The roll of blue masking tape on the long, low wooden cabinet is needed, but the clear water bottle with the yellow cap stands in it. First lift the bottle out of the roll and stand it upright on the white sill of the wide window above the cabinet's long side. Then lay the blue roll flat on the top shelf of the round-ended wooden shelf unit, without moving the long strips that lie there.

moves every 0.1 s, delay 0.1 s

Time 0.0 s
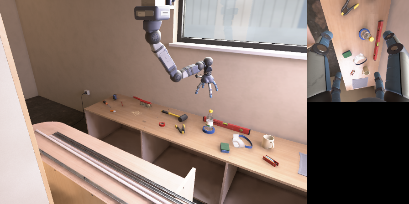C524 R607652645508599511599490514150t500414647i586500647m500586647r414500647e541614624

hold
B504501498
B516503493
B531505487
B544507482
B552509479
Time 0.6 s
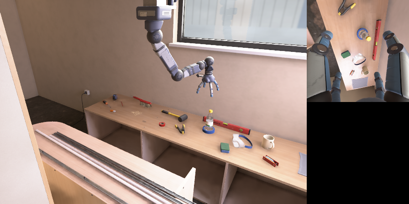C524 R613652652509599511599490510150t500414647i586500647m500586647r414500647e546614633

B556509477
B555509477
B548508479
B537506484
B523503490
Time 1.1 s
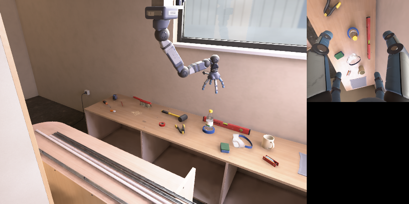C524 R628652668510599511599490502150t500414647i586500647m500586647r414500647e560614654

B509501496
hold
hold
hold
hold
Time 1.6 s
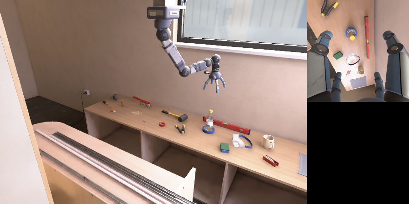C524 R629652668510599510599490502150t500414647i586500647m500586647r414500647e561614655

hold
R499507500500503498500t500502500i498500500m500498500r502500500
R499515500499506495500t500505500i495500500m500495500r505500500
R497525500499509493500t500508500i492500500m500492500r508500500
R498532501499512493500t500510500i490500500m500490500r510500500
R497539500500515494500t500510500i490500500m500490500r510500500
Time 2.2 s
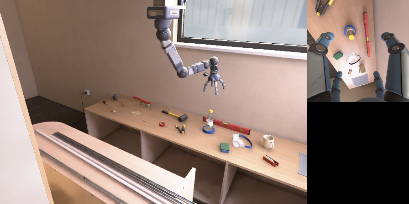C524 R629660668518598508598483491141t500421647i579500647m500579647r421500647e553618655

R498543500502516494500t500508500i489500500m500489500r511500500
R497544500503516494500t500506500i489500500m500489500r511500500
R497542500504516493500t500505500i489500500m500489500r511500500
R497538500505515493500t500506500i489500500m500489500r511500500
R496534500506514493500t500507500i489500500m500489500r511500500
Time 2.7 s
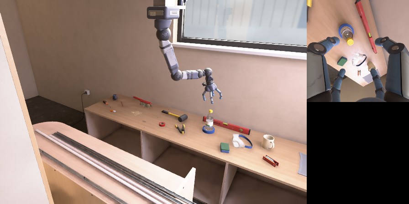C524 R628683668530595505589474462113t500433647i562500647m500562647r438500647e542622653

R498529501506511494500t500508500i489500500m500489500r511500500
R498524499505509496500t500508500i489500500m500489500r511500500
R500518500504507497500t500508500i489500500m500489500r511500500
R499513500504505497500t500509500i495500500m500495500r505500500
R499507500502503498500t500509500i496500500m500496500r504500500
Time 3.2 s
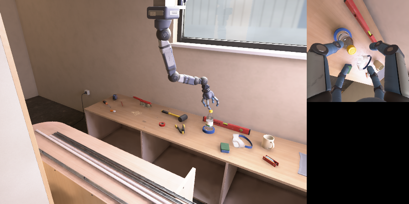C524 R627696669539592507578471444084t500446647i546500647m500546647r454500647e538623652

Rt500509500
Rt500505500
Rt500502499i497500499m500497499r503500499
R500501500t500502499
R500508499t500505500i495500500m500495500r505500500
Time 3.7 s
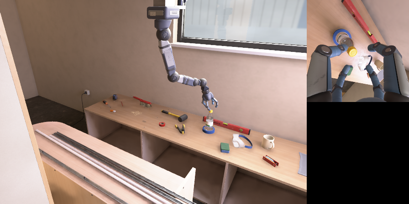C524 R627698669540591507576471443071t500455646i542500646m500542646r458500646e538623652

R500516499t500508500i492500500m500492500r508500500
R500520499501500501500t500510500i490500500m500490500r510500500
R500520499t500511500i489500500m500489500r511500500
R500516499500500500500t500511500i489500500m500489500r511500500
R499512500t500511500i488500500m500488500r512500500
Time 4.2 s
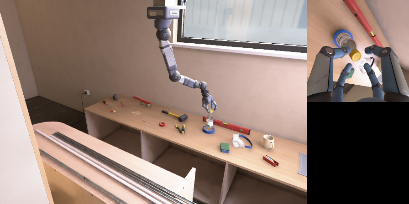C524 R627707668539592508577472442047t500468647i531500647m500531647r469500647e542622652

Rt500511500i488500500m500488500r512500500
R501501500t500504500i498500499m500498499r502500499
Rt500504498i492500496m500493496r507500496
Rt500508495i485500492m500486492r513500492
Rt500509494i483500492m500484492r516500492
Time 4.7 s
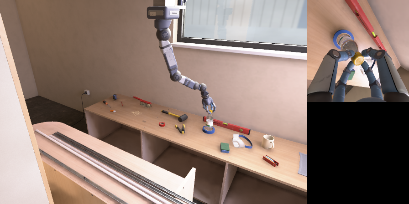C524 R627709668540592508577472442028t500478646i523500646m500522646r478500646e543622653

Rt500509495i485500493
Rt500508496m501487494r514501494
hold
R501498500r513501494
hold
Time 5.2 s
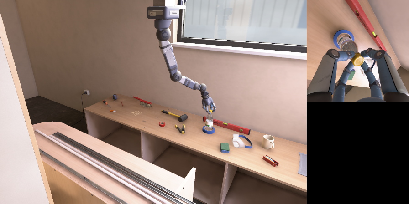C524 R627709668540592508577472442026t500478645i521499645m499521645r479499645e543622653

R501498500
hold
hold
hold
Rm502488494
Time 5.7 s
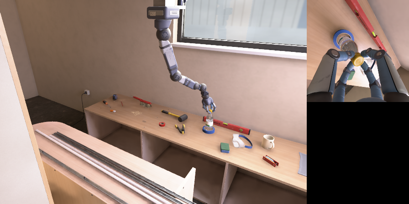C524 R627709668540592508577472442026t500478645i521499645m499521645r479499645e543622653

hold
hold
R500497500
R500492500e499493500
R500485500e500485500
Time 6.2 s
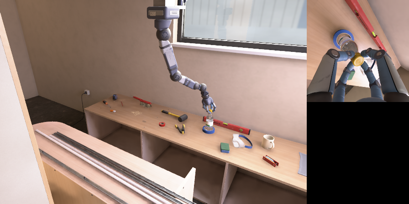C524 R627708668540592508577472442026t500478645i521499645m500520645r479499645e543621652

R501478500t500509496r514501494e499480500
R500474500t500511495i483501491m502485493r516501492e497480499
R500472500t500512494i481501490m502483492r519501491e496480499
R500475500t500513493i479501489m502481490r520501489e498480500
R500478500e499480500
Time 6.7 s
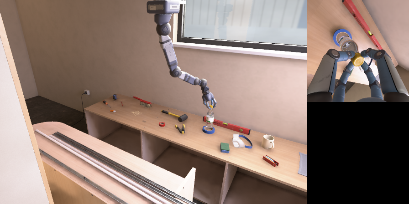C524 R627694668540591508577472442025t500479645i521499645m500520645r480500645e542610652

R500479500r519501490e500480500
R501479500t500512494e500480500
R500480500e500480500
R500479500e499480500
R500479500e500480500
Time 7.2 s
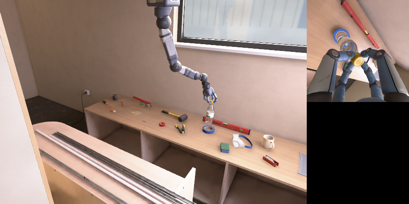C524 R627683668540591508577472442025t500479644i521499645m500520645r480500645e542599652

R500480500e500479500
R500479500e500479500
R501478500e500479500
R501479500e500480500
R500482500e501480500
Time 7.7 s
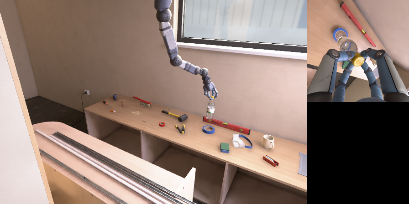C524 R627673668540591508577472442025t500479644i521499645m500520645r480500645e542588652

R500488500e502482501
hold
hold
hold
hold
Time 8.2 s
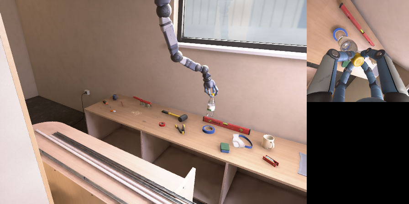C524 R627670668540591508577472442025t500479644i521499645m500520645r480500645e543583653

Ri479502489m503482491
hold
hold
R501496500
R507485501
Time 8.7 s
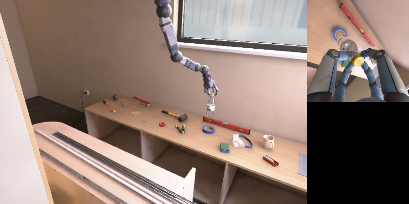C524 R627669668540591508577472442025t500479644i521499645m500520645r480500645e543583652

R514472502
R521460503
R523454503
R524451503
R525450504500501500500
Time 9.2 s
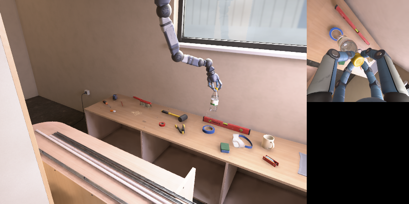C524 R636651669540591508577472442025t500479644i521499645m500520645r480500645e547581653

R525451504
R524451504
R524451503
R525451503
R525451503i479503489m502482491r519500490
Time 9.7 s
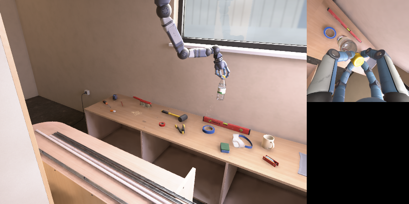C524 R651622671540591507576471442025t500479644i521499645m500520645r480500645e561575655

R524451503
R524451504
R524451504
R523451503
R522450502500501500500
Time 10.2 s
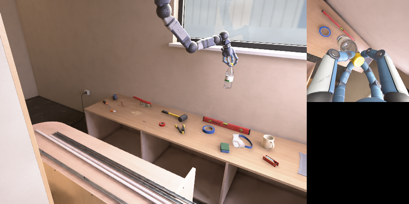C524 R662598673540591508576472442025t500479644i521500645m500520645r480499645e577562659

R521449502
R520449502
R518449503500500499500
R517448503
R516448503
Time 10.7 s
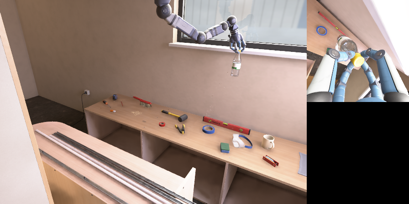C524 R674568675541591507575471441025t500479644i521500645m500520645r480499645e591543660

R515447502500500499500
R513447502i479502489m503482491r519502490
R512447502500500499500
R511446504
R509447507500499499500
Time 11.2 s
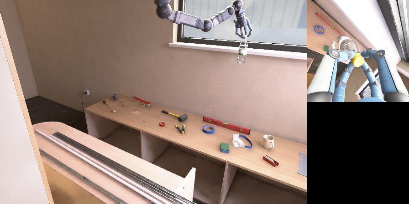C524 R681543676542591507575470441025t500479644i521500645m500520645r480500645e599519662

R505450515500497498500
R501455525501496498500
R496466537501494499500
R492479545500492500500
R488491550500491500500
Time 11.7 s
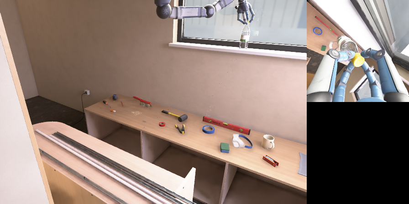C524 R681520692543590512580469448025t500479644i521500645m500520645r480500645e599499670

R486497550500491500500
R485501548500491500500
R486502545501492499500
R488503538501493500500
R491503531500495500500
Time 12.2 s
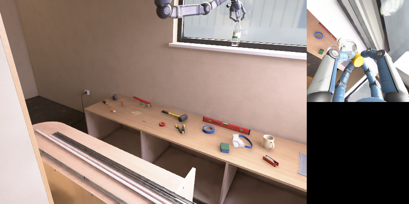C524 R673521717540590518587469461025t500479644i521500645m500520645r480500645e595499683

R494506522500496500500
R496509514m504481490
R497510508500498500500
R499510504
R500508502
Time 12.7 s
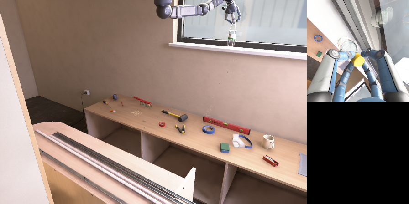C524 R671525725539590520588469466025t500480644i521500645m500520645r480500645e593501686

R500506501
hold
hold
R500502500t500509496i483501492m502485493r514500493
R500502500500499500500t500503499i494501498m501495498r505500498
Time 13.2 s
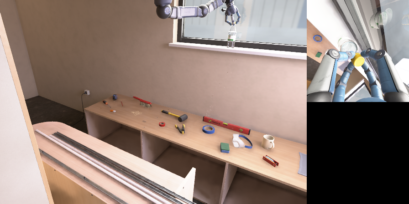C524 R671527725540590520588469465024t500480644i521500645m501520645r480500645e593503686

Rt500499500i500500501m500501500r499500500
Ri501500500
Rt500499500r499500500
Rt500499500i500500499m500500499r499500500
Rt500497500i502500499m500502500r497500500
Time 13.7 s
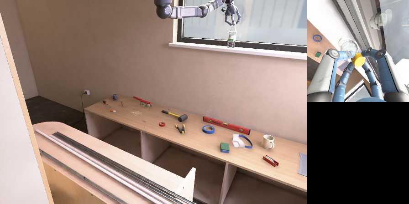C524 R671527725540589520589468466028t500478645i523500646m501523645r479501645e593503686

Rt500492501i508500500m500508501r490499501
Rt500488502i513500501m500514501r487499502
R500499499t500486501i514500501m499519500r485499501
R501494493500502500500t500486501i513500501m499519500r486500501
R502488485501504499500t500487500i512500500m500513500r487500500
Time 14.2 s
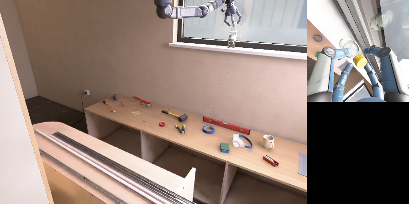C524 R671527725539590520589469466059t500464646i536500646m500539646r464500646e594503686

R504484473502504496500t500488500i512500500m500509500r488500500
R504485462502505492500t500488500i512500500m500508500r488500500
R503492454502505489500t500488500i512500500m500509500r488500500
R501503451502504487500t500488500i512500500m500510500r488500500
R497516454501503488500t500489500i512500500m500511500r488500500
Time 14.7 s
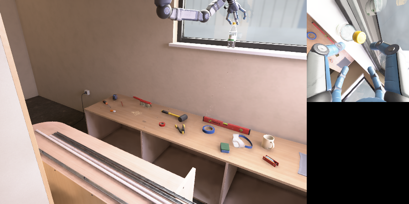C524 R673521703555581520579456457098t500442646i556500647m500556646r444500647e596520676

R494528459499502492500t500489500i512500500m500512500r488500500
R491537465497501496500t500489500i512500500m500512500r488500500
R489542471496500499500t500489500i512500500m500512500r488500500
R487545476496500501500t500490500i511500500m500511500r488500500
R487547478496500502500t500489500i511500500m500511500r489500500
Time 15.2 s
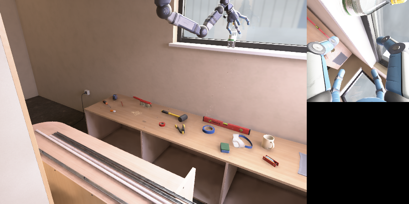C524 R669539686562577516575449457130t500426647i573500647m500572647r428500647e589545665

R486548480495499504500t500489500i511500500m500511500r489500500
R486548482495498505500t500494500i508500500m500508500r492500500
R486548485495497506500t500496500
R485548486495497507500t500499500i501500500
R484549489495496507500
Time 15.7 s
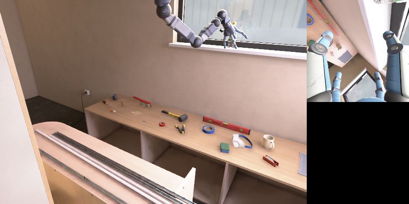C524 R660568675553584510581453466150t500414646i586500647m500586646r414500647e578561659

R484550491495495507500
R483549492495495505500
R483549493495494503500
R482550495496494503500
R482550496496493502500
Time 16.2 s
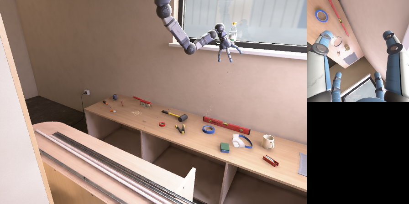C524 R651593671545589508587457477150t500414646i586500647m500586647r414500647e565572656

R482550497496493502500
R482550498496493502500
R482549499496492502500
R481550499497492502500
R482550499497492502500
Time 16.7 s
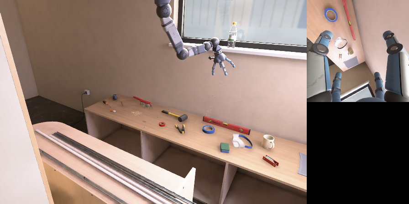C524 R640623670540591507592460495150t500414646i586500647m500586647r414500647e551580653

R482550498496492502500
R482549498496493502500
R482548498497493502500
R484544498497493502500
R485539499497494502500
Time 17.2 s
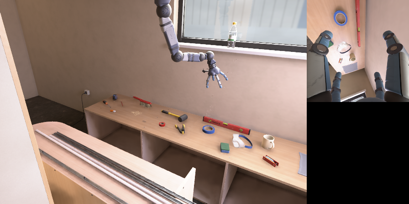C524 R632648669536593507593464509150t500414646i586500647m500586647r414500647e543583653

R488532500498495501500
R491525499499496501500
R495514499499497501500
R498505500
hold
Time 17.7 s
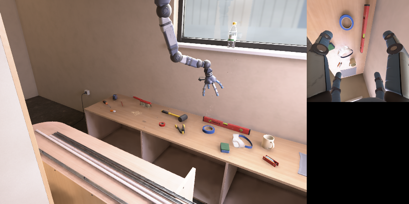C524 R626661668533594506592466518150t500414646i586500647m500586647r414500647e542583653

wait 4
R500501500
hold
hold
hold
Rt500498498
Rt500512504
Rt500516506
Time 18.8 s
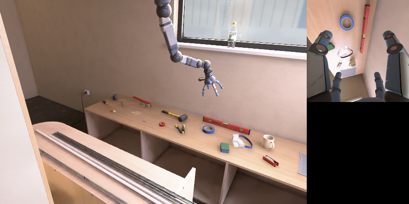C524 R626661668533594506592466517150t500415647i586500647m500586647r414500647e542583653

Rt500516505
Rt500517504
Rt500517503
Rt500517502
Rt500518501
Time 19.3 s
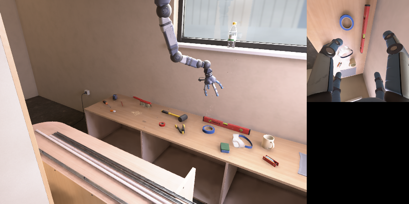C524 R626661668533594506592466517126t500444654i586500647m500586647r414500647e542583653

Rt500518500
Rt500518499
Rt500518497
Rt500518496
Rt500518495
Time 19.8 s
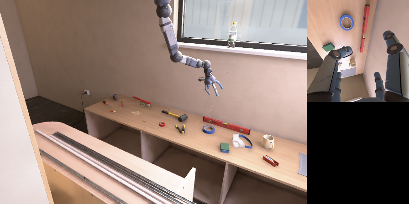C524 R626661668533594506592466517097t500473652i586500647m500586647r414500647e542583653

R500502500t500518493
R500505500t500518492e499506500
R500509500t500517490e498511500
R499513499t500516489e498514500
R500516500t500516487e499516500
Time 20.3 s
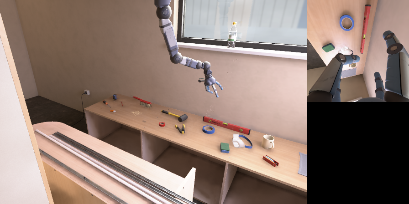C524 R626665668533594506592466517069t500501639i586500647m500586647r414500647e542587653

R500519500t500513489e499519500
R500522500t500511491e500521500
R500526500t500506495e501521500
R500526500t500503498e501521500
R500523500e500521500
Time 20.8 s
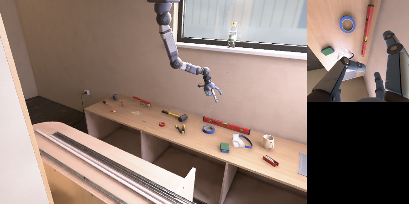C524 R626678668533594506592466517053t500516626i586500647m500586647r414500647e543598653

R500521500e500521500
R500520500t500500499e499521500
R500520500e499521500
R500521500e500521500
R500520500e499521500
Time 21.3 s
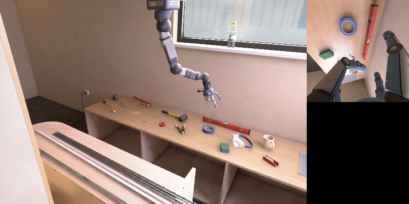C524 R626690668533594506592466517053t500516625i586500647m500586647r414500647e543610653

R501520500e500521500
R500522500t500501499e500521500
R500521500t500501498e499521500
R500521500e499521500
R500521500e499521500
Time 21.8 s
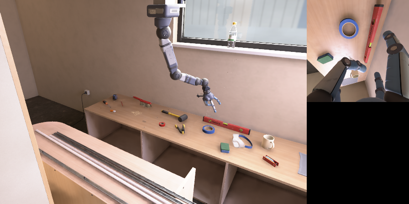C524 R626701668533594506592466517052t500517623i586500647m500586647r414500647e543621653

R500522500t500500499e500521500
R500521500e499521500
R500521500t500500499e499521500
R500520500t500500499e499521500
R500520500e499521500
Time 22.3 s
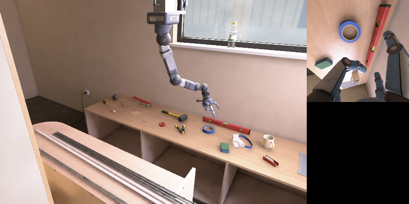C524 R626713668533594506592466517052t500517622i586500647m500586647r414500647e543633653

R500521500t500500499e500521500
R500522500e500521500
R500521500e500521500
R500520500t500500499e499521500
R500521500e499521500
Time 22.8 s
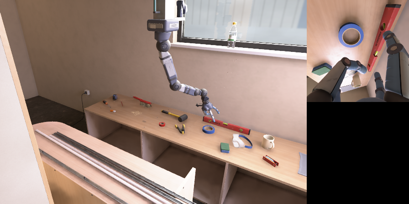C524 R626725668533594506592466517052t500518621i586500647m500586647r414500647e543645653

R500521500e500521500
R500520500e500521500
R500520500e500521500
R500522500e500521500
R500522500t500500499e500521500
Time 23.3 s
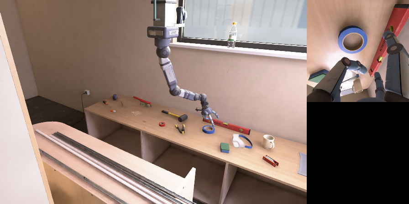C524 R626736668533594506593466517052t500518620i586500647m500586647r414500647e543656653

R500519500e499521500
R500516500e498521500
R500512500e498519500
R500508500e499512500
R500505500e500505500
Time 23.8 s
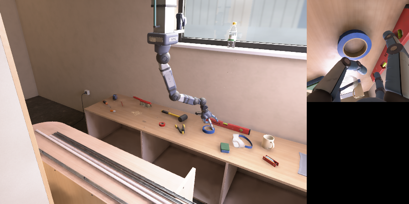C524 R626744668533594506592466517052t500518619i586500647m500586647r414500647e542666653

hold
hold
hold
R501509500
R501516500
R501519500
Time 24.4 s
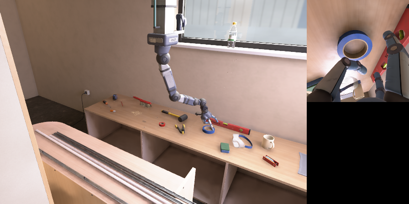C524 R627748668533594506592466517052t500518619i586500647m500586647r414500647e544666653

R500519500500500499500
R500516500
R500511500
R500506500
hold
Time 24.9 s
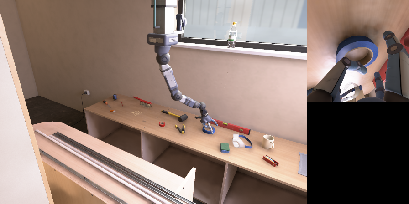C524 R627755668534594506592465517052t500518619i586500647m500586647r414500647e547665654

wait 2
Ri499500500r500500499
Ri489500504r511500504
hold
Ri489500503r511500503
Ri489500503r511500503
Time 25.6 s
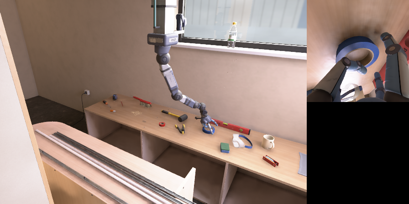C524 R627755668534594506592465517052t500518619i577500650m500586647r423500650e547665654

Ri489500502r511500502
Rt500500501i489500502r511500502
Rt500500503i489500501r511500501
Rt500499506i491500501r510500501
Ri491500500r508500500
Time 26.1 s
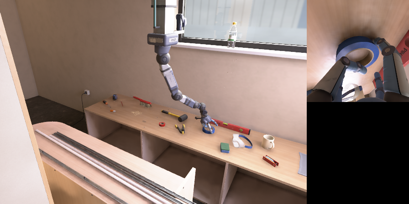C524 R627755668534594506592465517052t500518621i562500653m500586647r438500652e547665654

Ri489500501r511500501
Rt500500498
R500498500t500499499
R500490500t500499499
R500478500t500500498
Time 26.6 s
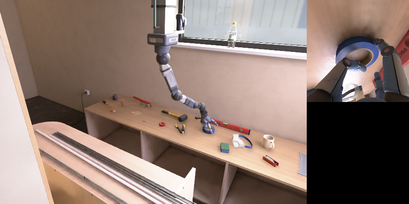C524 R627754668534594506592465517053t500516624i561500653m500586647r439500653e546665653

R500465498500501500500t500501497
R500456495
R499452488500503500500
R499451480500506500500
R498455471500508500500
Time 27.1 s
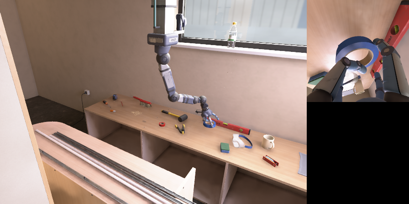C524 R626733665535594505593465514052t500517621i561500653m500586647r439500653e538668651

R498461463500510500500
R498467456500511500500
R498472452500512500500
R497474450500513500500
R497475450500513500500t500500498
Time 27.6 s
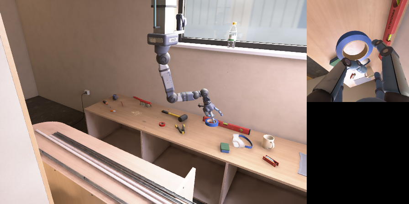C524 R625713643535594499593465495052t500517621i553500654m500586647r447500653e537668647

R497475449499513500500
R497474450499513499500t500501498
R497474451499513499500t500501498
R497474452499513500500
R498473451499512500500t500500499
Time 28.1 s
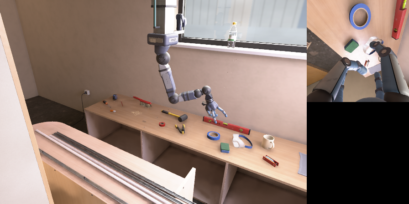C524 R623699616535593490589463473051t500518618i552500654m500586647r449500653e543666640

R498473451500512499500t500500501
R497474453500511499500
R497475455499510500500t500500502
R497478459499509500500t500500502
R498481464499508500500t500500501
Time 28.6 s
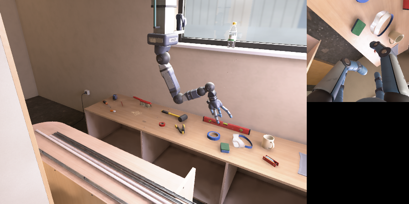C524 R622684588533593482580462454051t500518619i551500654m500586647r449500653e551661628

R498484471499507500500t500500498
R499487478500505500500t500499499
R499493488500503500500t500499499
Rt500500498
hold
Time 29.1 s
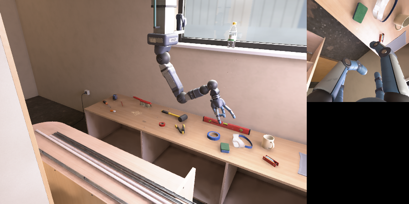C524 R621678578532592479576462448052t500517618i551500654m500586647r449500653e555657623

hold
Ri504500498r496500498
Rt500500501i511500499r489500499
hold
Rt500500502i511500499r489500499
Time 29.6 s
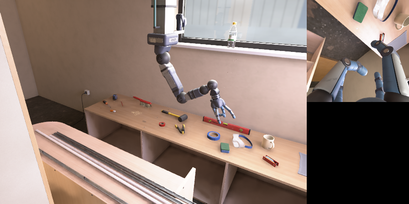C524 R621678578532592479576462448051t500518617i560500653m500586647r440500653e555657623

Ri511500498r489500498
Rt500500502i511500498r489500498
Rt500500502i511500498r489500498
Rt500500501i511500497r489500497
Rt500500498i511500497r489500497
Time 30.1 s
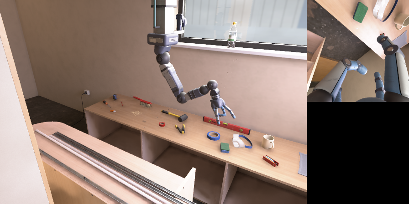C524 R621678578532592479576462448051t500518620i577500650m500586647r423500649e555657623

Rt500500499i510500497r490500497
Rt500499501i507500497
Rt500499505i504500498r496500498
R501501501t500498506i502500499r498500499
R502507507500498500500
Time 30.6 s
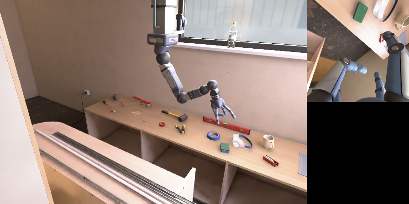C524 R621678578532592479576462448052t500517623i585500646m500586647r415500647e555657623

R502514516500496500500
R503522525500494500500t500500501
R505528531500493501500
R506532536501492501500
R506534538501491501500
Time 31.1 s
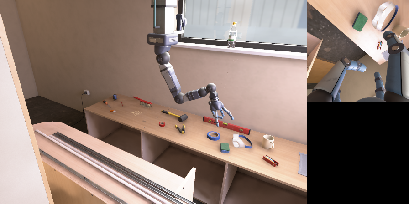C524 R623691593533593483582463457053t500516626i586500646m500586647r414500646e549662631

R506535538500491500500t500501498
R506534538500491500500
R506534538501490501500t500501498
R507534538501490501500
R507534539500490500500
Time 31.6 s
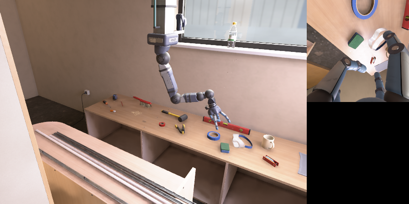C524 R627712615534594490590465474052t500517623i586500646m500586647r414500646e543666640

R506534539500490500500t500500499
R506536538500491500500
R507537536500491500500t500500498
R506538532501492500500
R505537527501493500500
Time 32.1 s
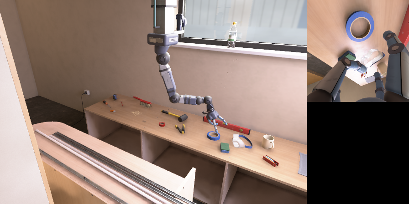C524 R630730633534594495593466488052t500517621i586500646m500586647r414500646e542667645

R504533522500494500500
R503529517500495500500
R502524512501497500500t500500499
R501518508501498500500
R501510505
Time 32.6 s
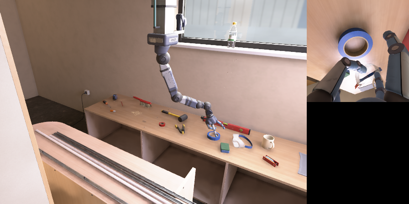C524 R631745642534594498594466495052t500517620i586500646m500586647r414500646e547665646

hold
hold
hold
R500507500
R499514500t500501499
R500516500
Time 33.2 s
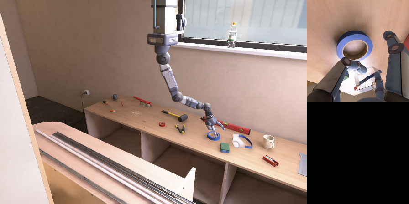C524 R631748642534594499594466495052t500517620i586500646m500586647r414500646e548665646

R500515499
R500512500
R499509500
R500505500
hold
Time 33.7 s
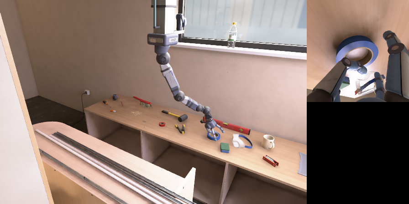C524 R631755642534594499594466495051t500518619i586500646m500586647r414500646e552663646

hold
Rt500500499
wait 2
Ri497500501r503500501
Ri489500503r511500503
Ri489500503
Ri489500503r511500503
Ri489500502r511500502
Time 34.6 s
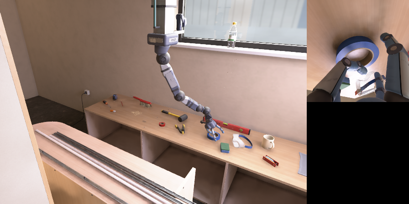C524 R631755642534594498594466495051t500518618i576500649m500586647r424500649e552663646

Rt500500501i489500502r511500502
Rt500499504i489500502r511500502
Rt500498506i489500501r511500501
Rt500498506i489500501r511500501
Ri489500500r511500500
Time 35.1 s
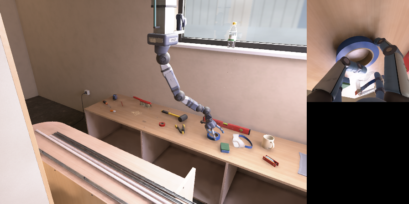C524 R631755642534594499594466495052t500517623i562500651m500586647r438500652e552663646

hold
Rt500500498i489500500
R500498500t500499499
R500489500r511501501
R500478500t500500499i490500501
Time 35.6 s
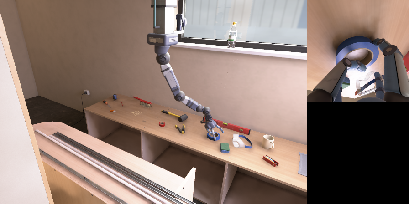C524 R631754642534594499594466495054t500516624i561500651m500586647r439500651e550664646

R500467500t500501498
R500459500
R500457500499500500500
R501459500
R501466501500500500500
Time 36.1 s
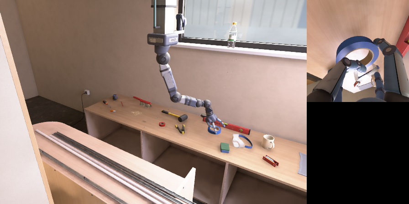C524 R631734642534594498594466496053t500517622i562500652m500586647r439500652e543666647

R501474500
R500485499
hold
hold
hold
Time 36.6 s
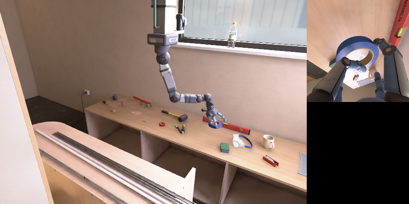C524 R631725642534594498594466496053t500517623i562500652m500586647r439500652e543666647

R498494491500502500500
R496488481500505499500
R493482470500508499500
R490477463500510500500
R489473457500511500500
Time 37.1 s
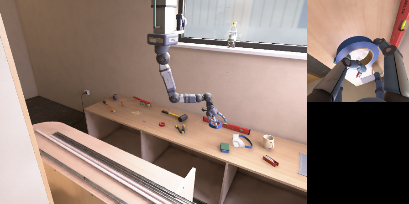C524 R629719632535594495593465487053t500517622i562500652m500586647r439500652e541667644

R488472455500512499500
R488472453500512499500
R488472452499512500500
R489471453499512500500
R489471453499513499500
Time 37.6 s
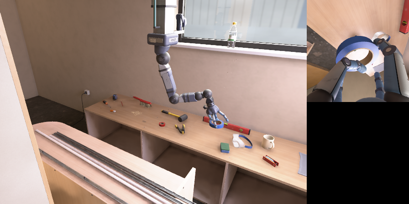C524 R623704608534593487587464467053t500517622i562500652m500586647r439500652e542666638

R488472454500512499500
R488471454500512500500
R489471455499511500500
R490473456499510500500
R490476461499509500500
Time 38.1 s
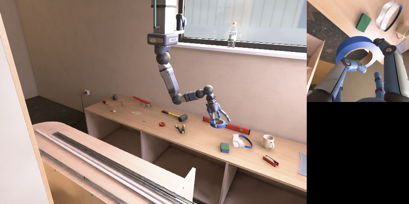C524 R616688583532593480577462449053t500517623i562500652m500586647r439500652e548662626

R492479466499508500500
R493483473499507500500
R494486479500505500500
R497492488500503500500
hold
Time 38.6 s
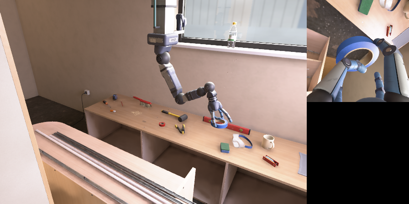C524 R612678567529592475570462440053t500517622i562500652m500586647r439500652e552657618

hold
hold
hold
B497503498
B493507495
B489513491
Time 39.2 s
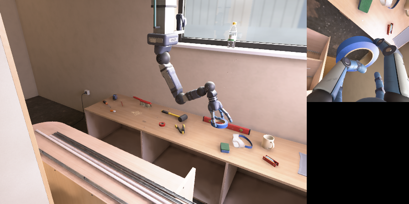C524 R611678566529592475570462439053t500517622i562500652m500586647r439500652e550657618

B485519486
B481525483
B478529480
B474534476
B471538473
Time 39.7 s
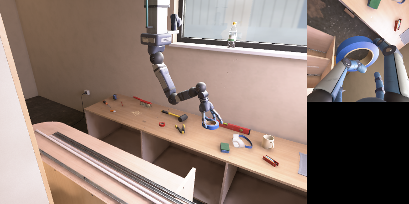C524 R590678562527592473566462435053t500517622i562500652m500586647r439500652e530657617

B467542470
B465546468
B463549465
B461552464
B459554462
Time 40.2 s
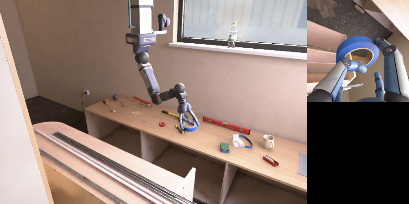C524 R548678556524592470558462428053t500517622i562500652m500586647r439500652e494657619

B458556461
B457557460
B457557460
B457557460
B457556461
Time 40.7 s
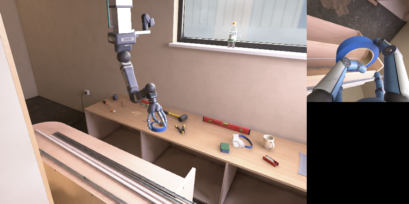C524 R495678557519592467546462420053t500517622i562500652m500586647r439500652e451657627

B458555461
B460554462
B461552464
B463549466
B466545468
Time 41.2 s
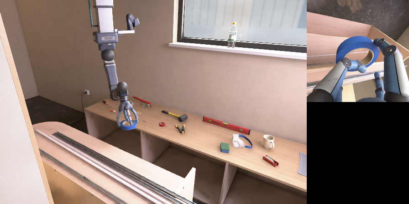C524 R445678565514592465534462414053t500517622i562500652m500586647r439500652e412657640

B468541471
R501499500 B471537474
B474533477
B478529480
B482523483
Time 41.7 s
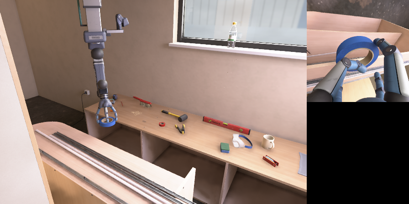C524 R408678576510592463524462411053t500517622i562500652m500586647r439500652e387657652

B486518487
B490512491
B494507495
hold
hold
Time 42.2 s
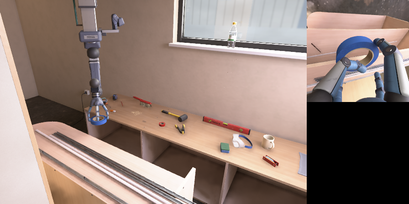C524 R398678579509592463522462410053t500517623i562500652m500586647r439500652e380657657

hold
hold
hold
R490500500500502500500
R477500500500505500500
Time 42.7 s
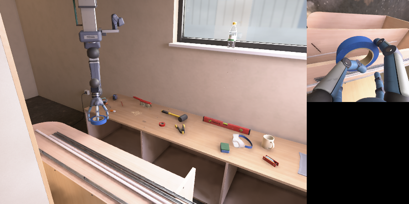C524 R397678579509592463521462410053t500517622i562500652m500586647r439500652e379657657

R464501500499508500500
R456501500499510500500
R450502501500512500500
R447502500500513500500
R446501499500513501500
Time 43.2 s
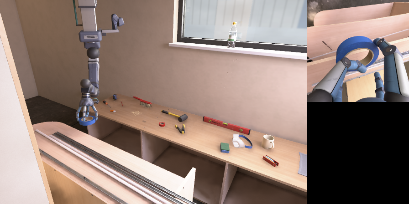C524 R373679579502592461503461408053t500517622i562500652m500586647r439500652e370659658

R446501500501513501500
R446501500501513500500
R446501499502513500500
R446501499502513500500
R446501499501512501500
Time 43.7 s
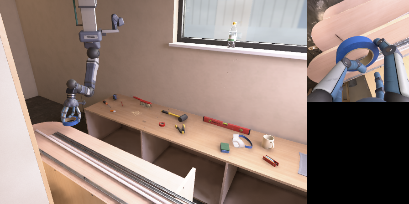C524 R343680579493593464480464409053t500517622i562500652m500586647r439500652e359657656

R447501500500511501500
R451502500500511500500
R457505500501509500500
R465510500501507501500
R477515500500505501500
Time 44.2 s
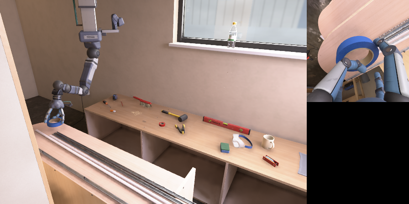C524 R316683579486594468463465414053t500517622i562500652m500586647r439500652e349654654

R488519500500503500500
R496518501
R499514500501500500500
R500511500
R500508500
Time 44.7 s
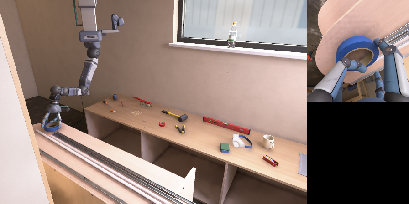C524 R314691579486594469462466414053t500517622i562500652m500586647r439500652e349655656

R500504500
hold
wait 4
Rt500500498i501500501r498500501
hold
Ri500500501r497500500
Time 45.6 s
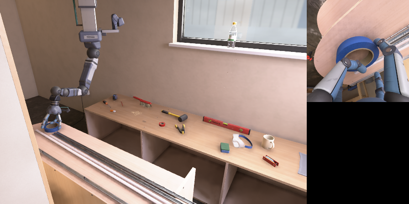C524 R314692579486594469462466414053t500517621i563500652m500586647r437500653e349655656

Rt500501497i502500500r496500500
R500501500i504500500r495500500
Ri507500499r493500499
Ri511500498r489500498
Rt500500501i511500497r489500497
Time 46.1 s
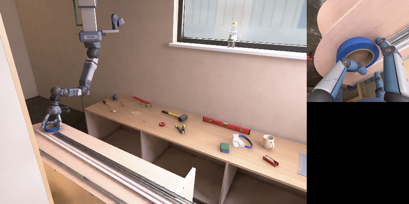C524 R314692579486594469462466414052t500518618i570500652m500586647r429500652e349655656

Ri511500497r489500497
Rt500500502i510500497r492500497
Rt500500503i509500497r493500497
Rt500499505r495500497
R500498500t500499505
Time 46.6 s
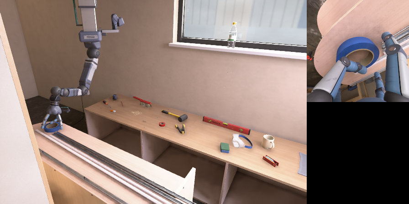C524 R314692579486594469462466414052t500518622i585500648m500586647r416500647e349655656

R500492500t500499503
R500486500499500500500t500499503
R500479500
R500474500498501500500t500500499
R499473499498501501500t500500499
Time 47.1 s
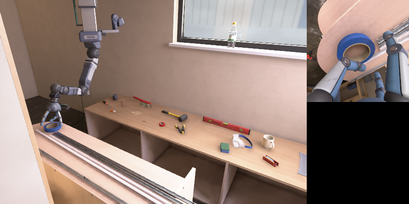C524 R314683579486593467462464415053t500516626i586500647m500586647r414500646e348654654

R500477500499500501500
R500486500
hold
Rt500501499
Rt500501498
R500498500499500500500t500487508i478500502m500477503r522500503
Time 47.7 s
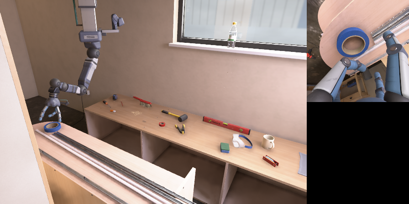C524 R314677579485593466462463415053t500517625i586500647m500586647r414500646e347652653

R501488503496500501500t500454521i465500500m500469502r535500501
R503478506493500503500t500439520i474500498m500477500r527500499
R503475507492500504500t500449511i492500497m500491497r509500497
R503476507492500504500t500462502i505500499m500502498r495500499
R502480505493500503500t500476500i510500500m500507499r490500500
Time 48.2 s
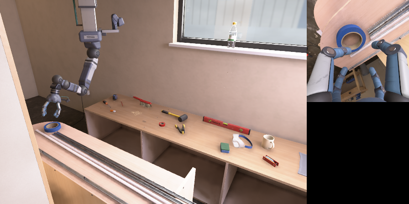C524 R315666581480587455464451421092t500450647i557500647m500558647r443500647e349655656

R502485504495500502500t500482500i511500500m500510500r489500500
R501491502497500501500t500487500i511500500m500511500r489500500
Rt500488500i511500500m500512500r488500500
Rt500489500i511500500m500512500r488500500
Rt500490500i512500500m500511500r488500500
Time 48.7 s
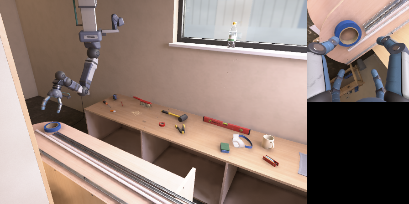C524 R316662582479584451465446423134t500425647i574500647m500575647r425500647e349656657

Rt500488499i512500499m500511499r489500499
Rt500493500r493500500
Rt500496500
Rm500501500
hold
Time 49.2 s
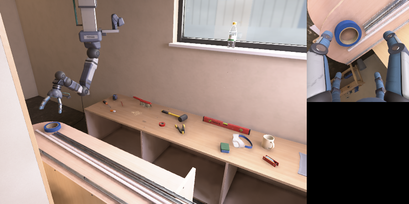C524 R316662582479584451465446423150t500414647i586500646m500586646r414500647e349656657

hold
hold
hold
hold
hold
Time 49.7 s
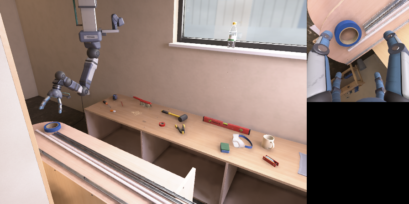C524 R316662582479584451465446423150t500414647i586500646m500586646r414500647e349656657

hold
hold
hold
hold
hold
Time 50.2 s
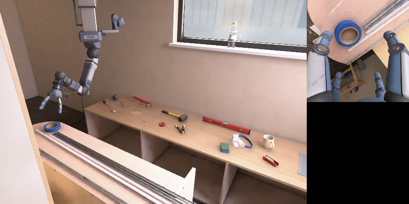C524 R316662582479584451465446423150t500414647i586500646m500586646r414500647e349656657

done
